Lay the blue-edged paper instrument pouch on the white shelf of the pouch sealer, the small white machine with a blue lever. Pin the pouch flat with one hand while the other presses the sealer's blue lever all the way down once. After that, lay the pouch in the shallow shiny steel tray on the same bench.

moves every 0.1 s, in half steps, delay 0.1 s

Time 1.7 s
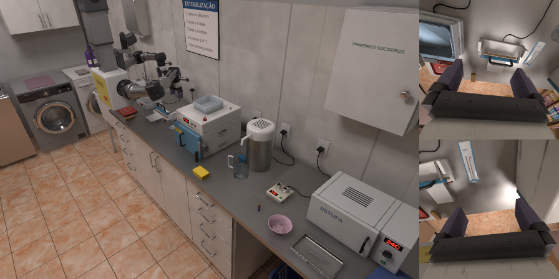C533 R434700708500600500564500423094e413655629 L396699804500600500563500423094e336666859

hold
R500496500 L500496500
R500488500e500488500 L500488500e500488500
R500476500e500476500 L500476500e500476500
R500466500e500466500 L500466500e500464500
R500456500e500458500 L500456500e500458500
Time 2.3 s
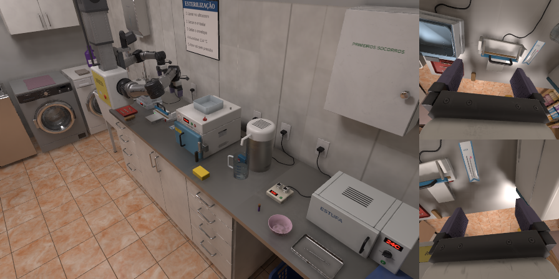C533 R434695708500600500564500423094e413651629 L396694804500600500563500423094e336661859

R500446500e499450501 L500446500e501452499
R500448500e499450501 L500448500e501452499
R500456500e500456500 L500456500e500456500
R500456500e500456500 L500456500e500456500
R500456500e500456500 L500456500e500456500
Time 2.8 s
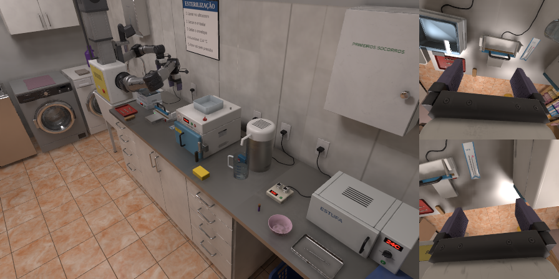C533 R434681707500600500564500423094e413638629 L396680804500600500563500423094e336648858

R501456501e500456500 L500456500e500456500
R500462500e500460500 L500462500e500460500
R500462500e500460500 L500462500e500460500
R500460500e500460500 L500460500e500460500
R500458500e500460500 L500458500e500460500
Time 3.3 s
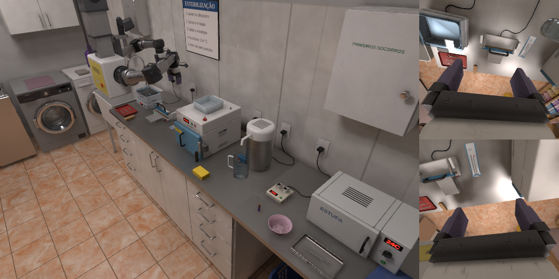C533 R434670708500600500564500423094e413626629 L396669804500600500563500423094e336637858

R500460500e500462500 L500462500e500460500
R500464500e500462500 L500464500e500462500
R500462500e500462500 L500462500e500462500
R500462500e500462500 L500460500e500462500
R500464500e500462500 L500462500e500462500
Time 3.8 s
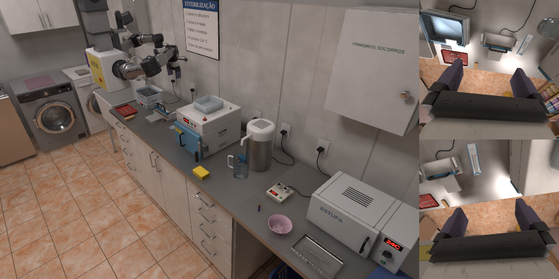C533 R434659708500600500564500423094e413616629 L396659804500600500563500423094e336626858

R500470500e501466499 L500468500e500466500
R500478500e504474499 L500478500e501472501
R500488500
L500498500
hold
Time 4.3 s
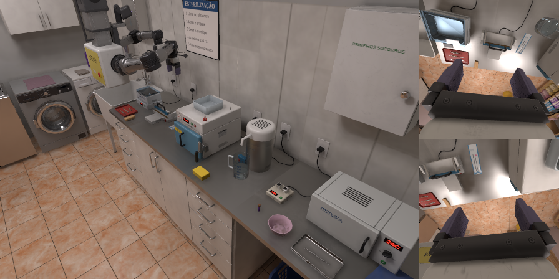C533 R434655708500600500564500423094e413611629 L396654804500600500563500423094e336621859

hold
hold
hold
R500500500e504514499
Re510530499
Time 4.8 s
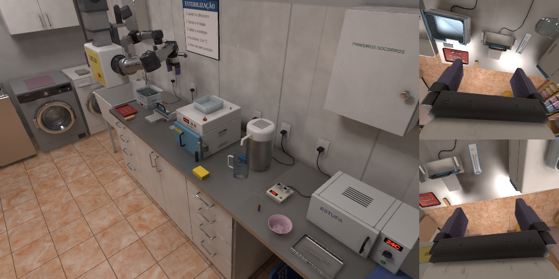C533 R434655707500600500564500423094e413612628 L396654804500600500563500423094e336621859

Re513538499
R500510500500500500481
R504534499
R504560499500502500500
R504584499e507548496
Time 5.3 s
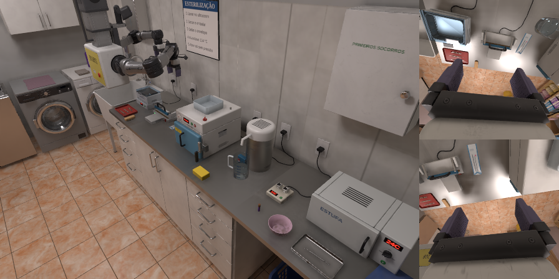C533 R435662707500600500563500422085e416622628 L396654804500600500563500423094e336621859

R506596497500502500500e503532497
R507602499e506542500
R503602503500502500500e510572502
R498602507500502500500e510592508
R497602511
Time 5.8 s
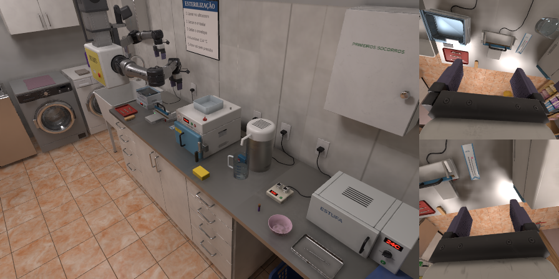C533 R436689708499600500562500421075e418639628 L396653804500600500563500423094e336621859

R494602514499502499500
R489600518
R486598523500502500500
R483598526
R482596530501502499500
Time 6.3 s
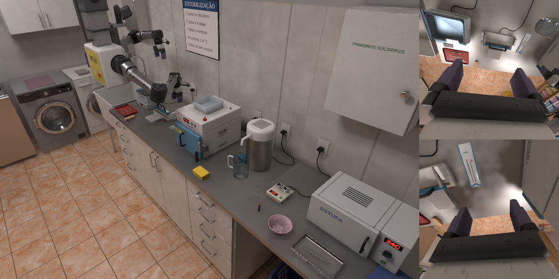C533 R433716713499600500561500420075e416666633 L396654804500600500563500423094e336621859

R479594533501502499500
R477592534500502500500
R474592534500502500500
R474592534500502500500
R477590532500502500500
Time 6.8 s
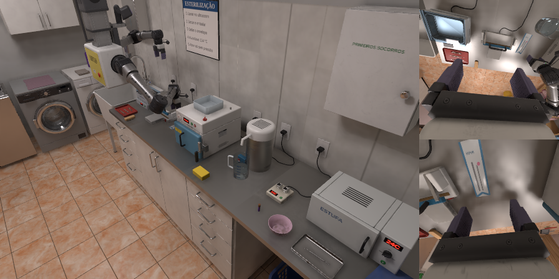C533 R426742722499600500559500419075e411688643 L396654804500600500563500423094e336621859

R483582526
R488574516
R492572510
R495568507
R497558503
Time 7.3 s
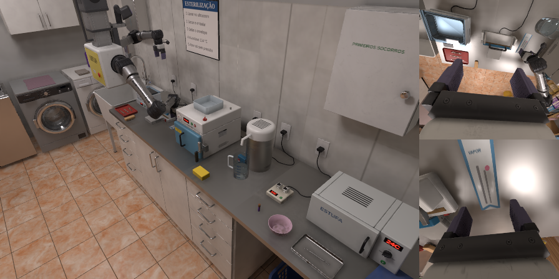C533 R423763727499600500559500419075e405699649 L396654804500600500563500423094e336621859

R500540500
R501518499
hold
hold
hold
R500514503
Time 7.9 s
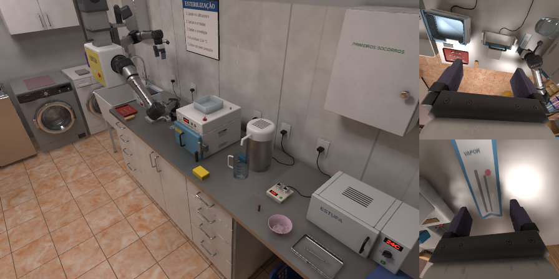C533 R423768727500600500559500419075e404701650 L396654804500600500563500423094e336621859

R500530506499502499500
R498532504
R500526500
R501526499
R500524500
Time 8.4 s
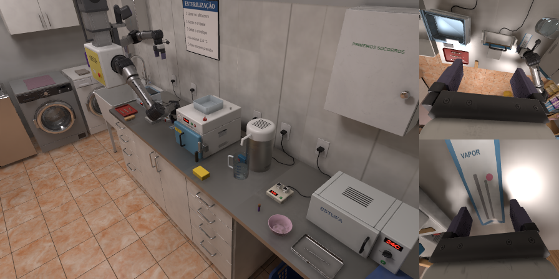C533 R424775728500600499558499418075e402705653 L396654804500600500563500423094e336621859

R499514501
hold
R500506500500500500473
hold
hold
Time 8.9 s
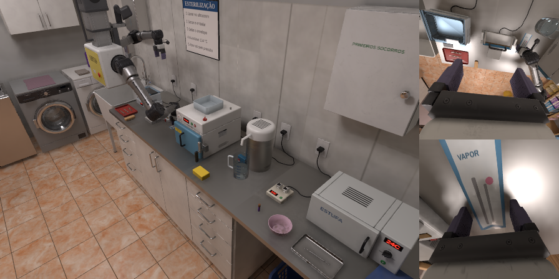C533 R424777728500600500558500419074e401705653 L396654804500600500563500423094e336621859

hold
hold
hold
hold
L500500500
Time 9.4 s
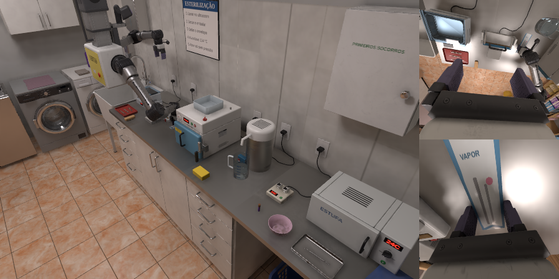C533 R424777728500600500558500419053e401705654 L396654804500600500563500423094e336621859

hold
R497506497500500500492
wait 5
R499506499500500500504
hold
hold
R499478499
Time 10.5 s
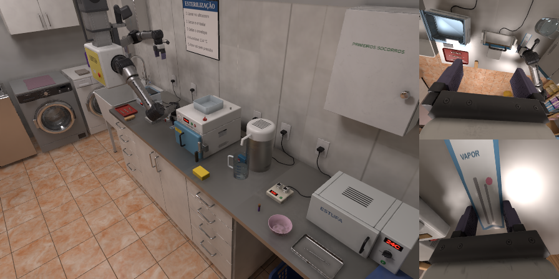C533 R424777728500600500558500419052e401705653 L396654804500600500563500423094e336621859

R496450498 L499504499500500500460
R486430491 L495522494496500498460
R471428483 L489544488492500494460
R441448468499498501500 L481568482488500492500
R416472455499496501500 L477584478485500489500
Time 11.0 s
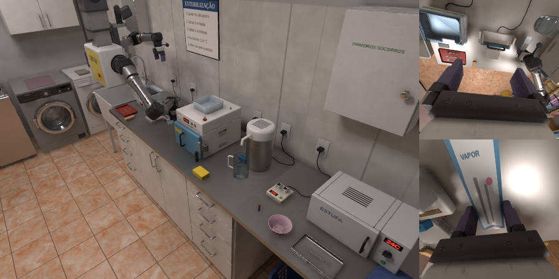C533 R417762724500600500558500419052e402698645 L394662802504600495563494423086e334628861

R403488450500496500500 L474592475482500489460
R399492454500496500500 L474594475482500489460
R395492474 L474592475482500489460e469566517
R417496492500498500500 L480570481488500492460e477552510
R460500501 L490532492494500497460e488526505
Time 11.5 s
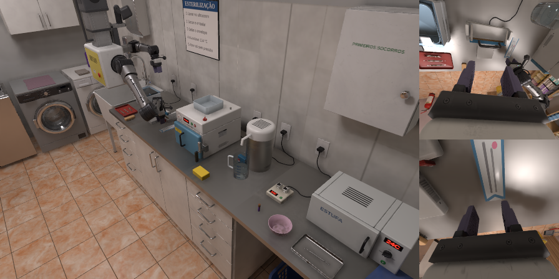C533 R391759715501600500561500421046e394696635 L387686796513597480562477425044e327646866

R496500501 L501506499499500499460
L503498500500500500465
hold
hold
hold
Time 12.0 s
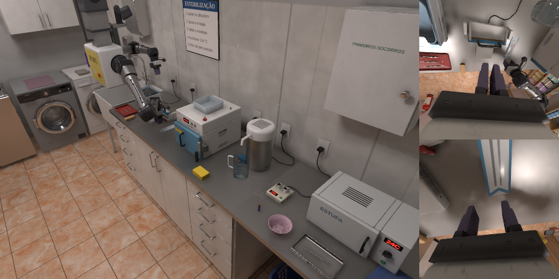C533 R390759715501600500561500421046e394696635 L387686795513597479562476425000e327646866

R520508504500500500529
R539520505500502500500
R559532508
R563540507500502503500
R544546506
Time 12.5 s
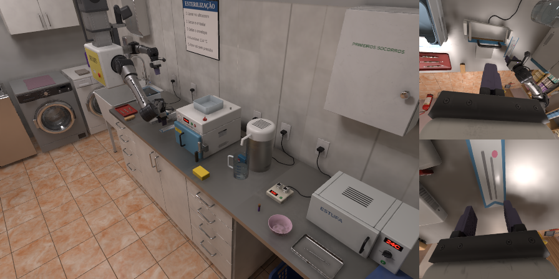C533 R401765717500600500560500420063e396697638 L387686795513597479562476425000e327646866

R518548502
R501542499
R499534499
R500528500
R500524500
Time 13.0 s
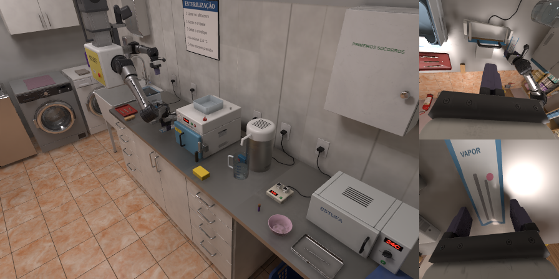C533 R404776717499600500560500420075e394701641 L387686795513597479562476425000e327646866

R500514500
hold
R499508499500500500473
hold
hold
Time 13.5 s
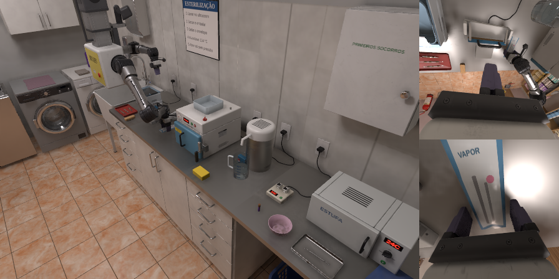C533 R404777717500600500560500420075e394701641 L387687795513597479562476425000e327646866

hold
hold
hold
hold
hold
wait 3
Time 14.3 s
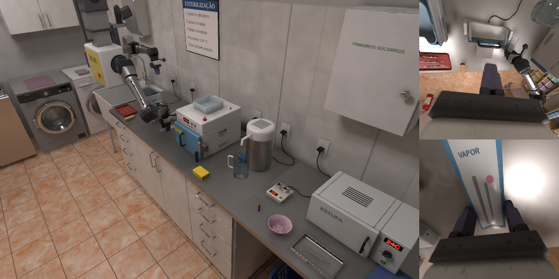C533 R404777717500600500560500420055e394701641 L387686795513597479562476425000e327646866

hold
hold
hold
R499484499500500500492 L500500500500500500519
R497460500
R494438500 L500500500
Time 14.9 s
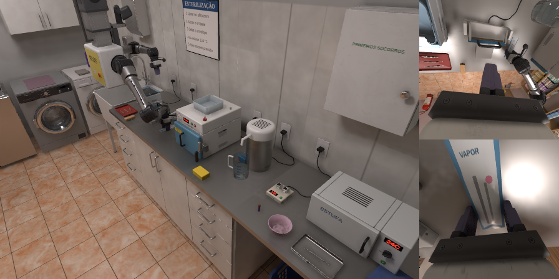C533 R403775717500600500560500420053e395700640 L387687795513597479562476425000e327646866

R485430498
R456442494499498501500
R428460492499496501500 L499504499500500500490
R411478506500496500504 L492522494
R410488526500496500500 L484544488
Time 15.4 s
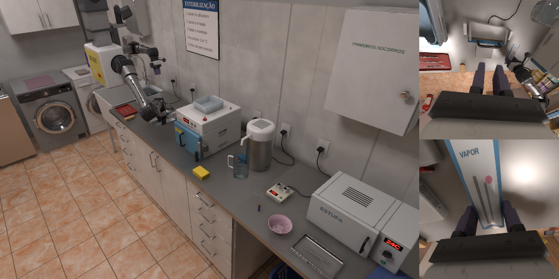C533 R392760716500600500561500421052e393698636 L387687795513597479562476425019e327647866

R416494547 L475566482499500499500
R424496559 L473578479497500497500
R428498566500498500500 L473586476492500494500
R429498565 L474584475483500491500
R430498566e459554570 L474580475477500486500e447570505
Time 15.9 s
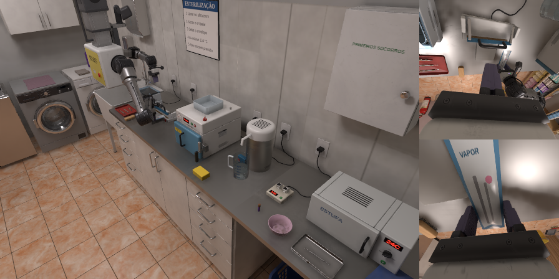C533 R371759730500600500563500422052e380715651 L380707789516595475561470426000e321663866

R434498561500498500500 L477574478475500485500e442564504
R450496549 L484558482479500486500
R463498534 L489542488485498489500
R482498516 L496522493
R494500505 L499506499497500497500
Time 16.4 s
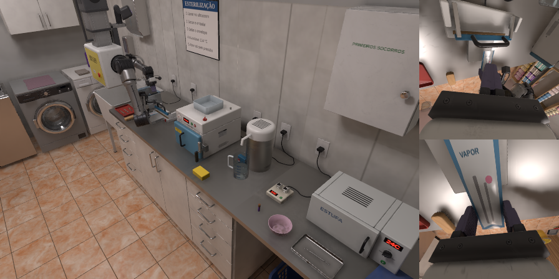C533 R357758743500600500564500423052e372723664 L376723785527587459557451434000e310675866

hold
R500500500
R501502501
R512514513 L500500500
R523526525
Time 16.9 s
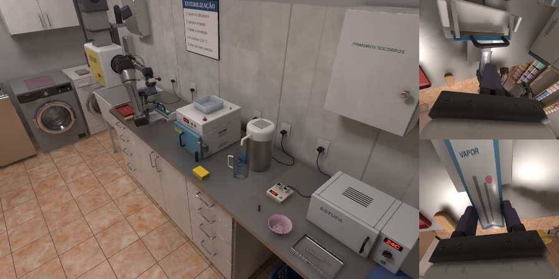C533 R357759743500600500564500423052e373723664 L376723785527587458557450434000e310676866

R532536535
R536538540
R539530540501502501500
R537518534
R525514521500500500500
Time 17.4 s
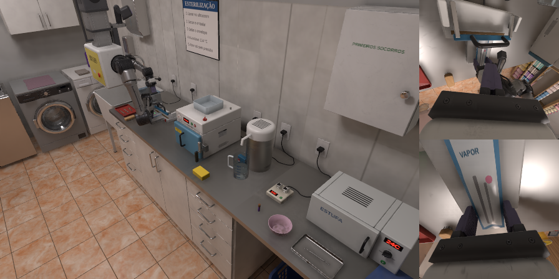C533 R366767753499600500563500422052e376725673 L376723785527587458557450434000e310676866

R514514509500500500516
R506510503
hold
hold
hold
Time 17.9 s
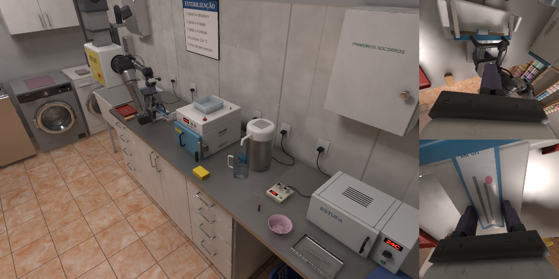C533 R369769755499600500563501422057e377725674 L375723785527587458557450434000e310676866

R503504497499500499500
hold
hold
hold
hold
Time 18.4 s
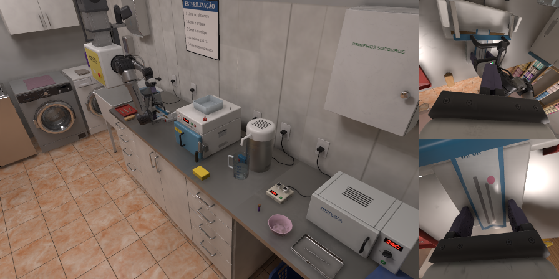C533 R369769756500600500563500423068e377725674 L376723785527587458557450434000e310676866

R502492496
R502480496500500500462
R499480499
R497488500 L501502499
L509516492
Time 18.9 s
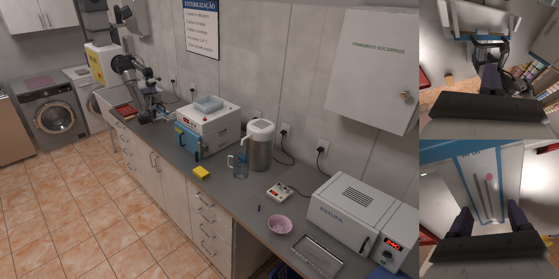C533 R369766755500600500563500423068e377725674 L376723785527587458557450434000e310676866

R499498499 L519532482
R500502497 L527548473
R499508499 L530556470
R499514499 L524554476
R500514500 L515546484e515522478
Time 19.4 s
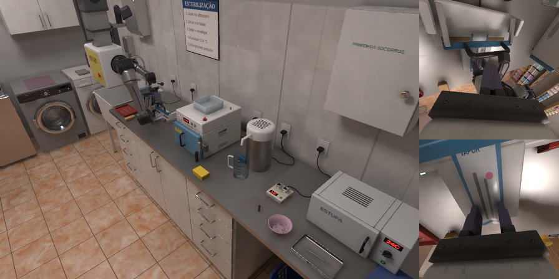C533 R368767755500600500563500423030e377725673 L382735778527587458557450434000e316684858

R500508500 L506540492500500500500e506516486
R500508500 L502538496e501516489
L495532494
L489526491
L485524489
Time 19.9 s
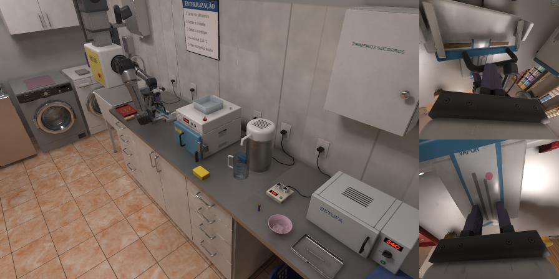C533 R368767755500600501563500423030e376725673 L382744776527587458556450434000e316688855

L485528489
L486528491
L489528494
L492526497
L494526497
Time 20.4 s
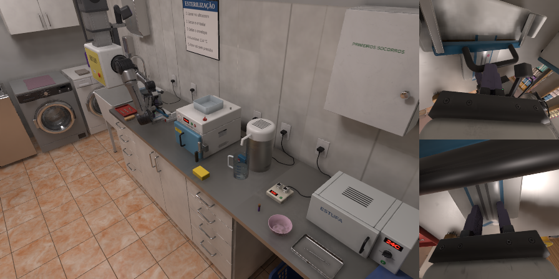C533 R368767755500600501563500423030e376725673 L379750773527586457556450434000e314692853

L496524498
L499520501
hold
hold
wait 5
L503504506
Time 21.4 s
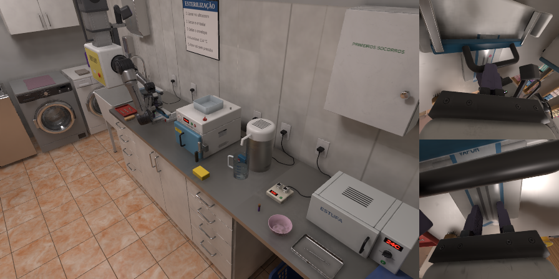C533 R368768755500600501563500423030e376725673 L378752773527586457556450434000e313693853

L507490507
L512476513
L518470516e515474513
L519466518
R500506500499500501540 L518458519500500500540
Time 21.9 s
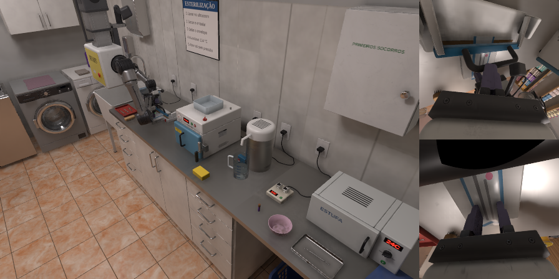C533 R368767755500600501563500423030e376725673 L382745776527587458556450434000e316688855

R500498500499500501540 L505444520500500500540
R497490500500502500540 L493428522500500500540
R499488501500502500540 L479426530500500500540
R500494500500500500538 L470436538500500500540e470452541
L470452535500500500540
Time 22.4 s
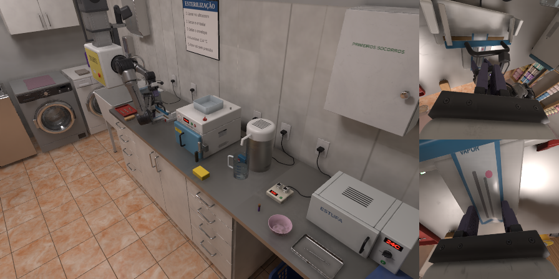C533 R368766755500600500563500422055e376725674 L378727783527586458556450434018e312678863

L479466525500500500540
L490484512500500500540
R500502500 L497496503500500500540
R500510500 L500500500500500500540
R500518500 L500500500500500500540
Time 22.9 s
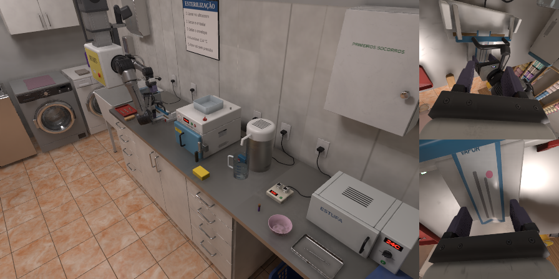C533 R368766755500600501563501422075e376725673 L376723786527586458556450434063e309675867

R500520500
R500518500e504498502
R500512500
hold
R501508499500500500473
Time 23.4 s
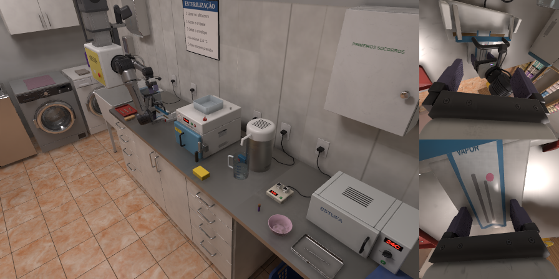C533 R368769755500600500563500422075e377725673 L376723786527586458556450434094e309675867

hold
hold
hold
hold
hold
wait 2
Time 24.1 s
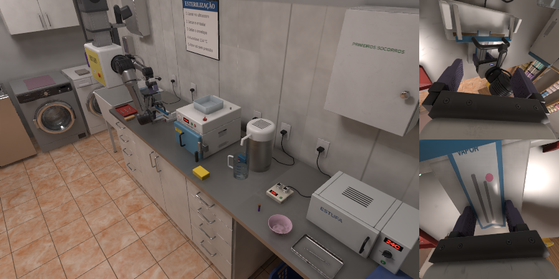C533 R368769755500600500563500422055e377725673 L376723786527586458556450434094e309675867

hold
hold
R489492491500500500491 L501478507503502503500
R477480478 L502452514506502503500
R464472457 L503428521508504503500
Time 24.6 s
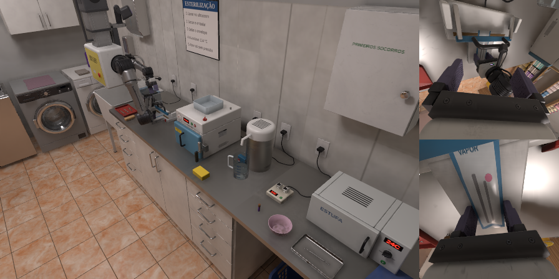C533 R367768754500600500563500422053e376725671 L376719787526587459556452433094e310671868

R458476436500496500500 L504414526510504505500
R481484420499486501500 L506406527510504505500
R517492414500476500504 L506404527510504505500e516422515
R542496410500470500500 L507404529511506506500
R548496405500470500500e568422414 L507402529511506506500
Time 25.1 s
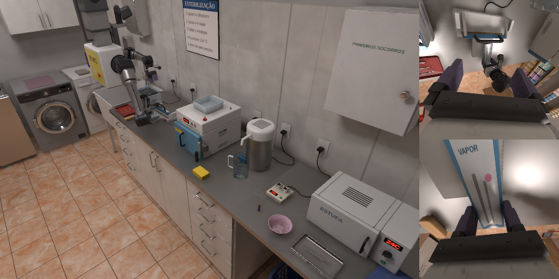C533 R364763734500600501572500431051e381715651 L377695795521592466556460427094e313652872

R550496400500470500500 L506406527510504505500
R550498400500470500500 L504412526510504505500
R548496402499470501500 L503430521510504505500
R548494402499470501500 L504448516
R550494400500470500500 L501472507503502500500
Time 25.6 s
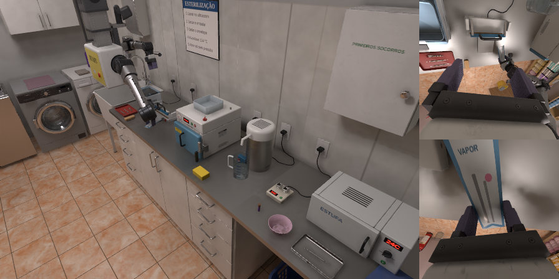C533 R377762708499600500589501454052e398688631 L378673801516595474554469422094e315637873

R547492400500472500500
R544490400500472500500
R543488399500470500500
R543486399500468500500
R543482399500466500500
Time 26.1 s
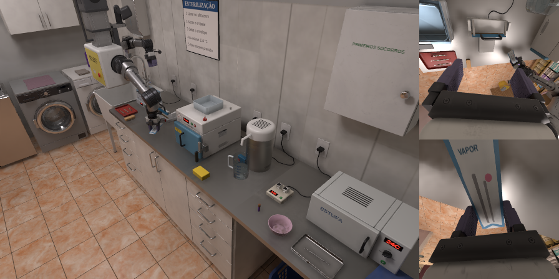C533 R389760681499600500598501481052e410655623 L378670802516595474553470421094e315637873

R540480398500464500500
R537480398500462500500
R536478400500464500500
R534476398499464499500
R534474398499464499500
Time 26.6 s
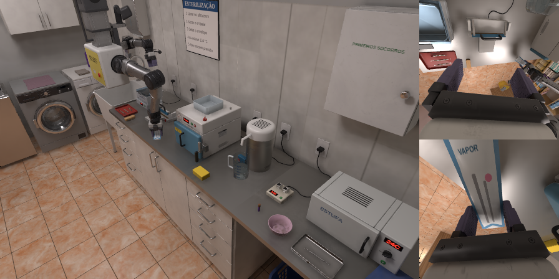C533 R400754653500600500599500515052e417630627 L378671802516595474553470421094e315637873

R533474400500464500500
R533472400500464500500
R530472399500464500500
R527476411500468500500
R525480420500472500500
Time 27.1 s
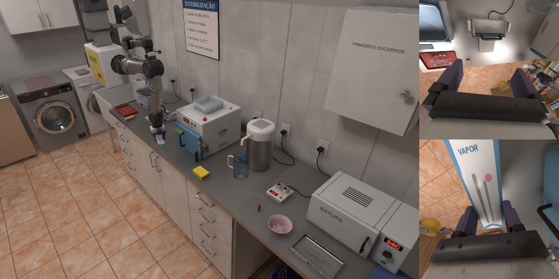C533 R408747626500600500588500547052e412618625 L378671802516595474553470421094e315637873

R522482432499476499500 L501500501
R517484438497480500500
R512488454500484500500
R507494478
R503498494500498500500
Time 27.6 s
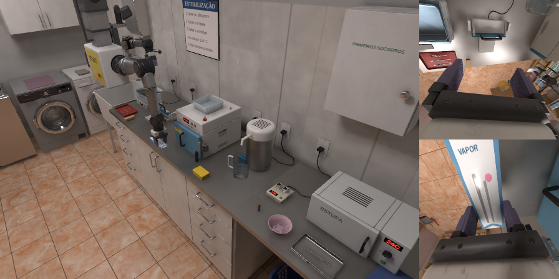C533 R413743610500600500578500563052e402616619 L378671802516595474553470421094e315637873

hold
R500500500
hold
B500497500
R501500501 B500492500
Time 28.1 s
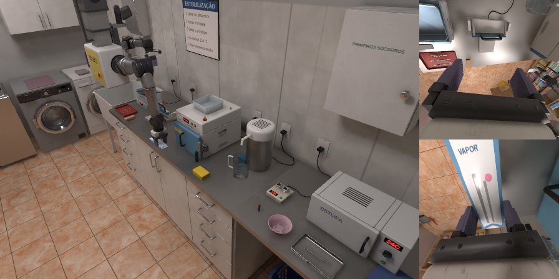C533 R413743610500600500578500563052e403616619 L378671802516595474554470421094e315637872

B500487500
B500483500
B500479500
B500475500
B500471499
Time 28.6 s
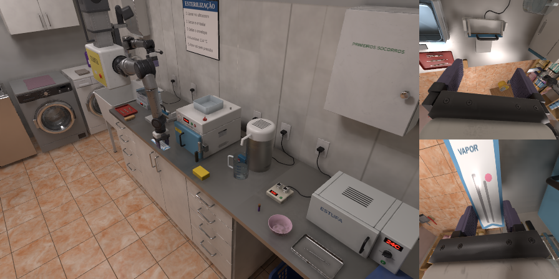C533 R418743604500600500578500563052e409616611 L384671795516595474554470421094e321637865

B500466499
B500462500
B500458500
B500455499
B500452499
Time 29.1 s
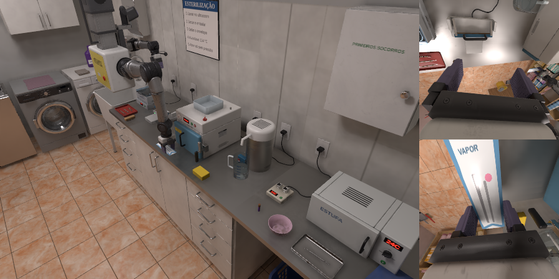C533 R431743588500600500578500563052e422616594 L396671780516595474553470421094e335637848

B500448500
B500444500
B500442499
B501439499
B501437499
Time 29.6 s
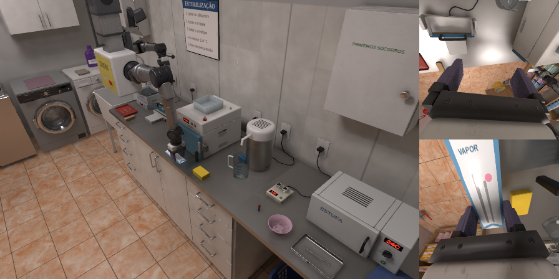C533 R449743564500600500578500563052e441616571 L415671757516595474553470421094e355637825

B500434500
B500432500
B500430499
B500429499
B501427499
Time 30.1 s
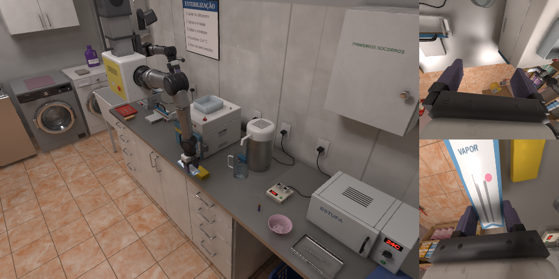C533 R472743536500600500578500563052e465616542 L439671728516595474553470421094e378637796

B501425499
B500425499
B501425499
B501424499
B500424499
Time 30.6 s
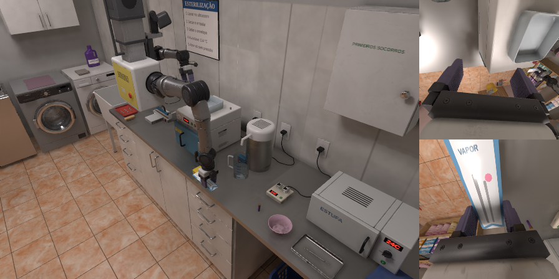C533 R497743504500600500578500562052e490616510 L465671697516595474553470421094e405637765

B501424500
B501425500
B501426499
B501426499
B501427499
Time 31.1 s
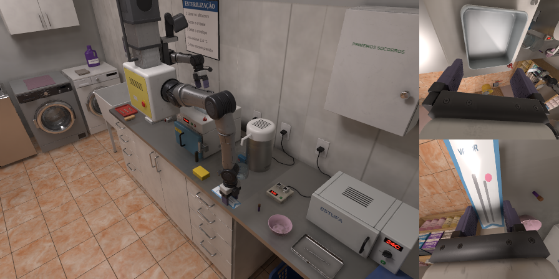C533 R523743472500600500578500562052e516616478 L491671665516595474552470420094e431637733

B501429499
B501432499
B501434500
B501436500
B501438499
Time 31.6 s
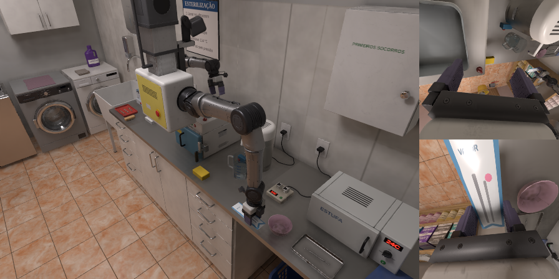C533 R547743443500600500579500562052e539616449 L515671636516595474552470420094e455637704

B501440499
B501443499
B501447499
B501450500
B501454500
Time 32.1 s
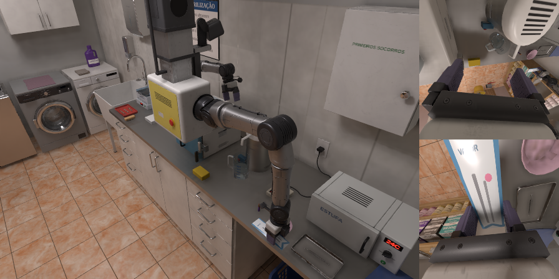C533 R566743419500600500579500562052e558616426 L535671611516595474552470420094e474637681

B500457500
B500461499
B501465499
B501469500
B501473500
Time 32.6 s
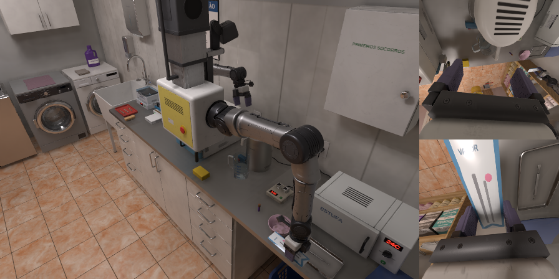C533 R579743402500600500579500562052e570616410 L548671594516595474552470420094e487637665

B500477500
B500485500
hold
hold
hold
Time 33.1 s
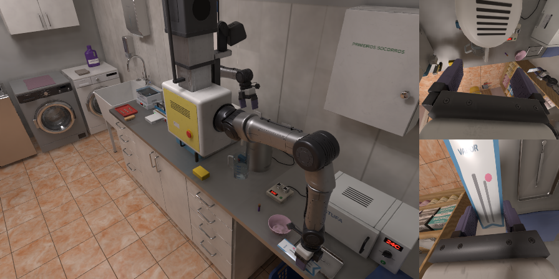C533 R585743395500600500579500562052e575616405 L554671588516595474552470420094e492637660

hold
hold
hold
hold
R518506511
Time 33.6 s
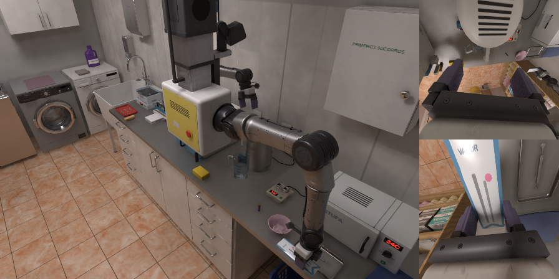C533 R584743396500600500579500562052e575616405 L553671588516595474552470420094e491637660

R540514523
R556522535500498500500
R563526540
R567528544
R572528546500498500500e537530526
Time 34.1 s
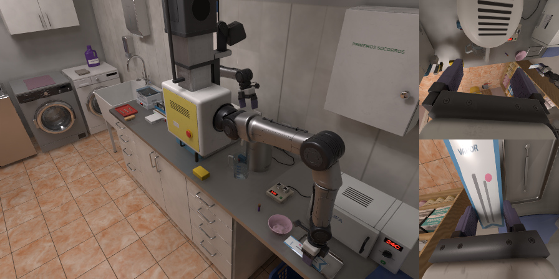C533 R597748403500600500578500562052e586622412 L553671588516595474552470420094e492637660

R572530546e532534523
R572530543
R559538538
R544546530501498499500
R522556515
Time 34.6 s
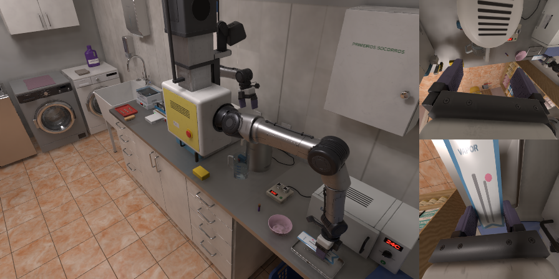C533 R615757414499600500578501563052e591634415 L554671588516595474552470420094e492637660

R510558505
R503552500
R501544501
R501536501
R501530501500500500516
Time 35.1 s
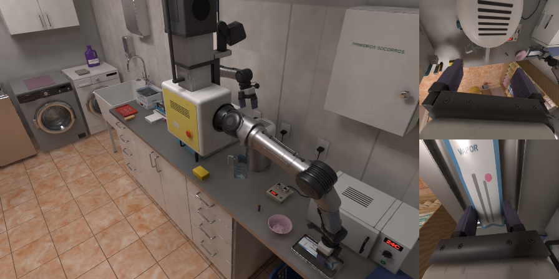C533 R617771415500600500577500563052e581653408 L553671588516595474552470420094e492637660

R501518501
hold
hold
hold
hold
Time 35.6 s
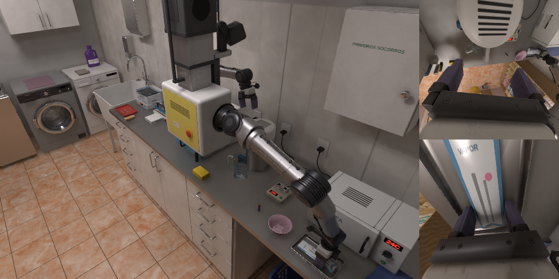C533 R617774415500600500577500563067e579656407 L553671588516595474552470420094e492637660

hold
hold
R500474500
R500446497500500500526
R502422493
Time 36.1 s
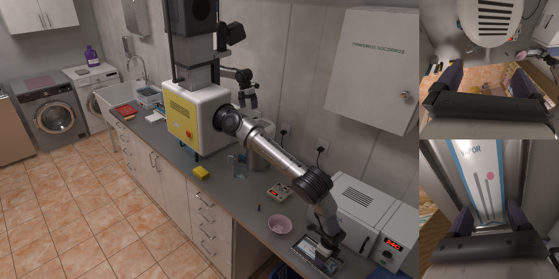C533 R617769415500600500577500563068e583648409 L553671588516595474552470420094e491637660

R498410486
R497404476e535390536 Le501500501
R496402466e498402510
R493420469500500500500e485426498
R493442477
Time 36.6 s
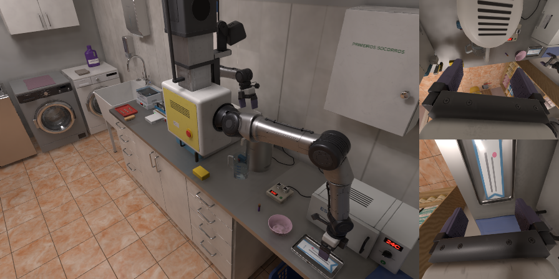C533 R616745409500600500577500563094e591621416 L553671588516595474552470420094e492637660

R496468490
R497490497
hold
hold
hold
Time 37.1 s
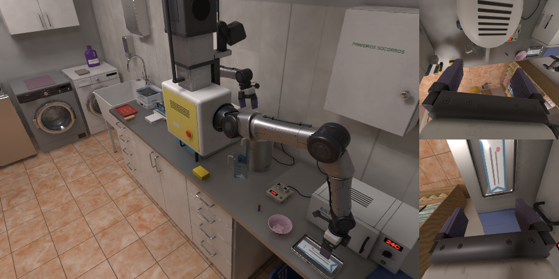C533 R615741408500600500577500563094e589617416 L553671588516595474552470420094e492637660

hold
hold
hold
hold
hold
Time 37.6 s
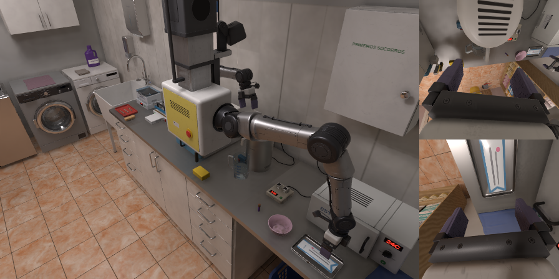C533 R615741408500600500577500563094e589617416 L553671588516595474552470420094e492637660

done
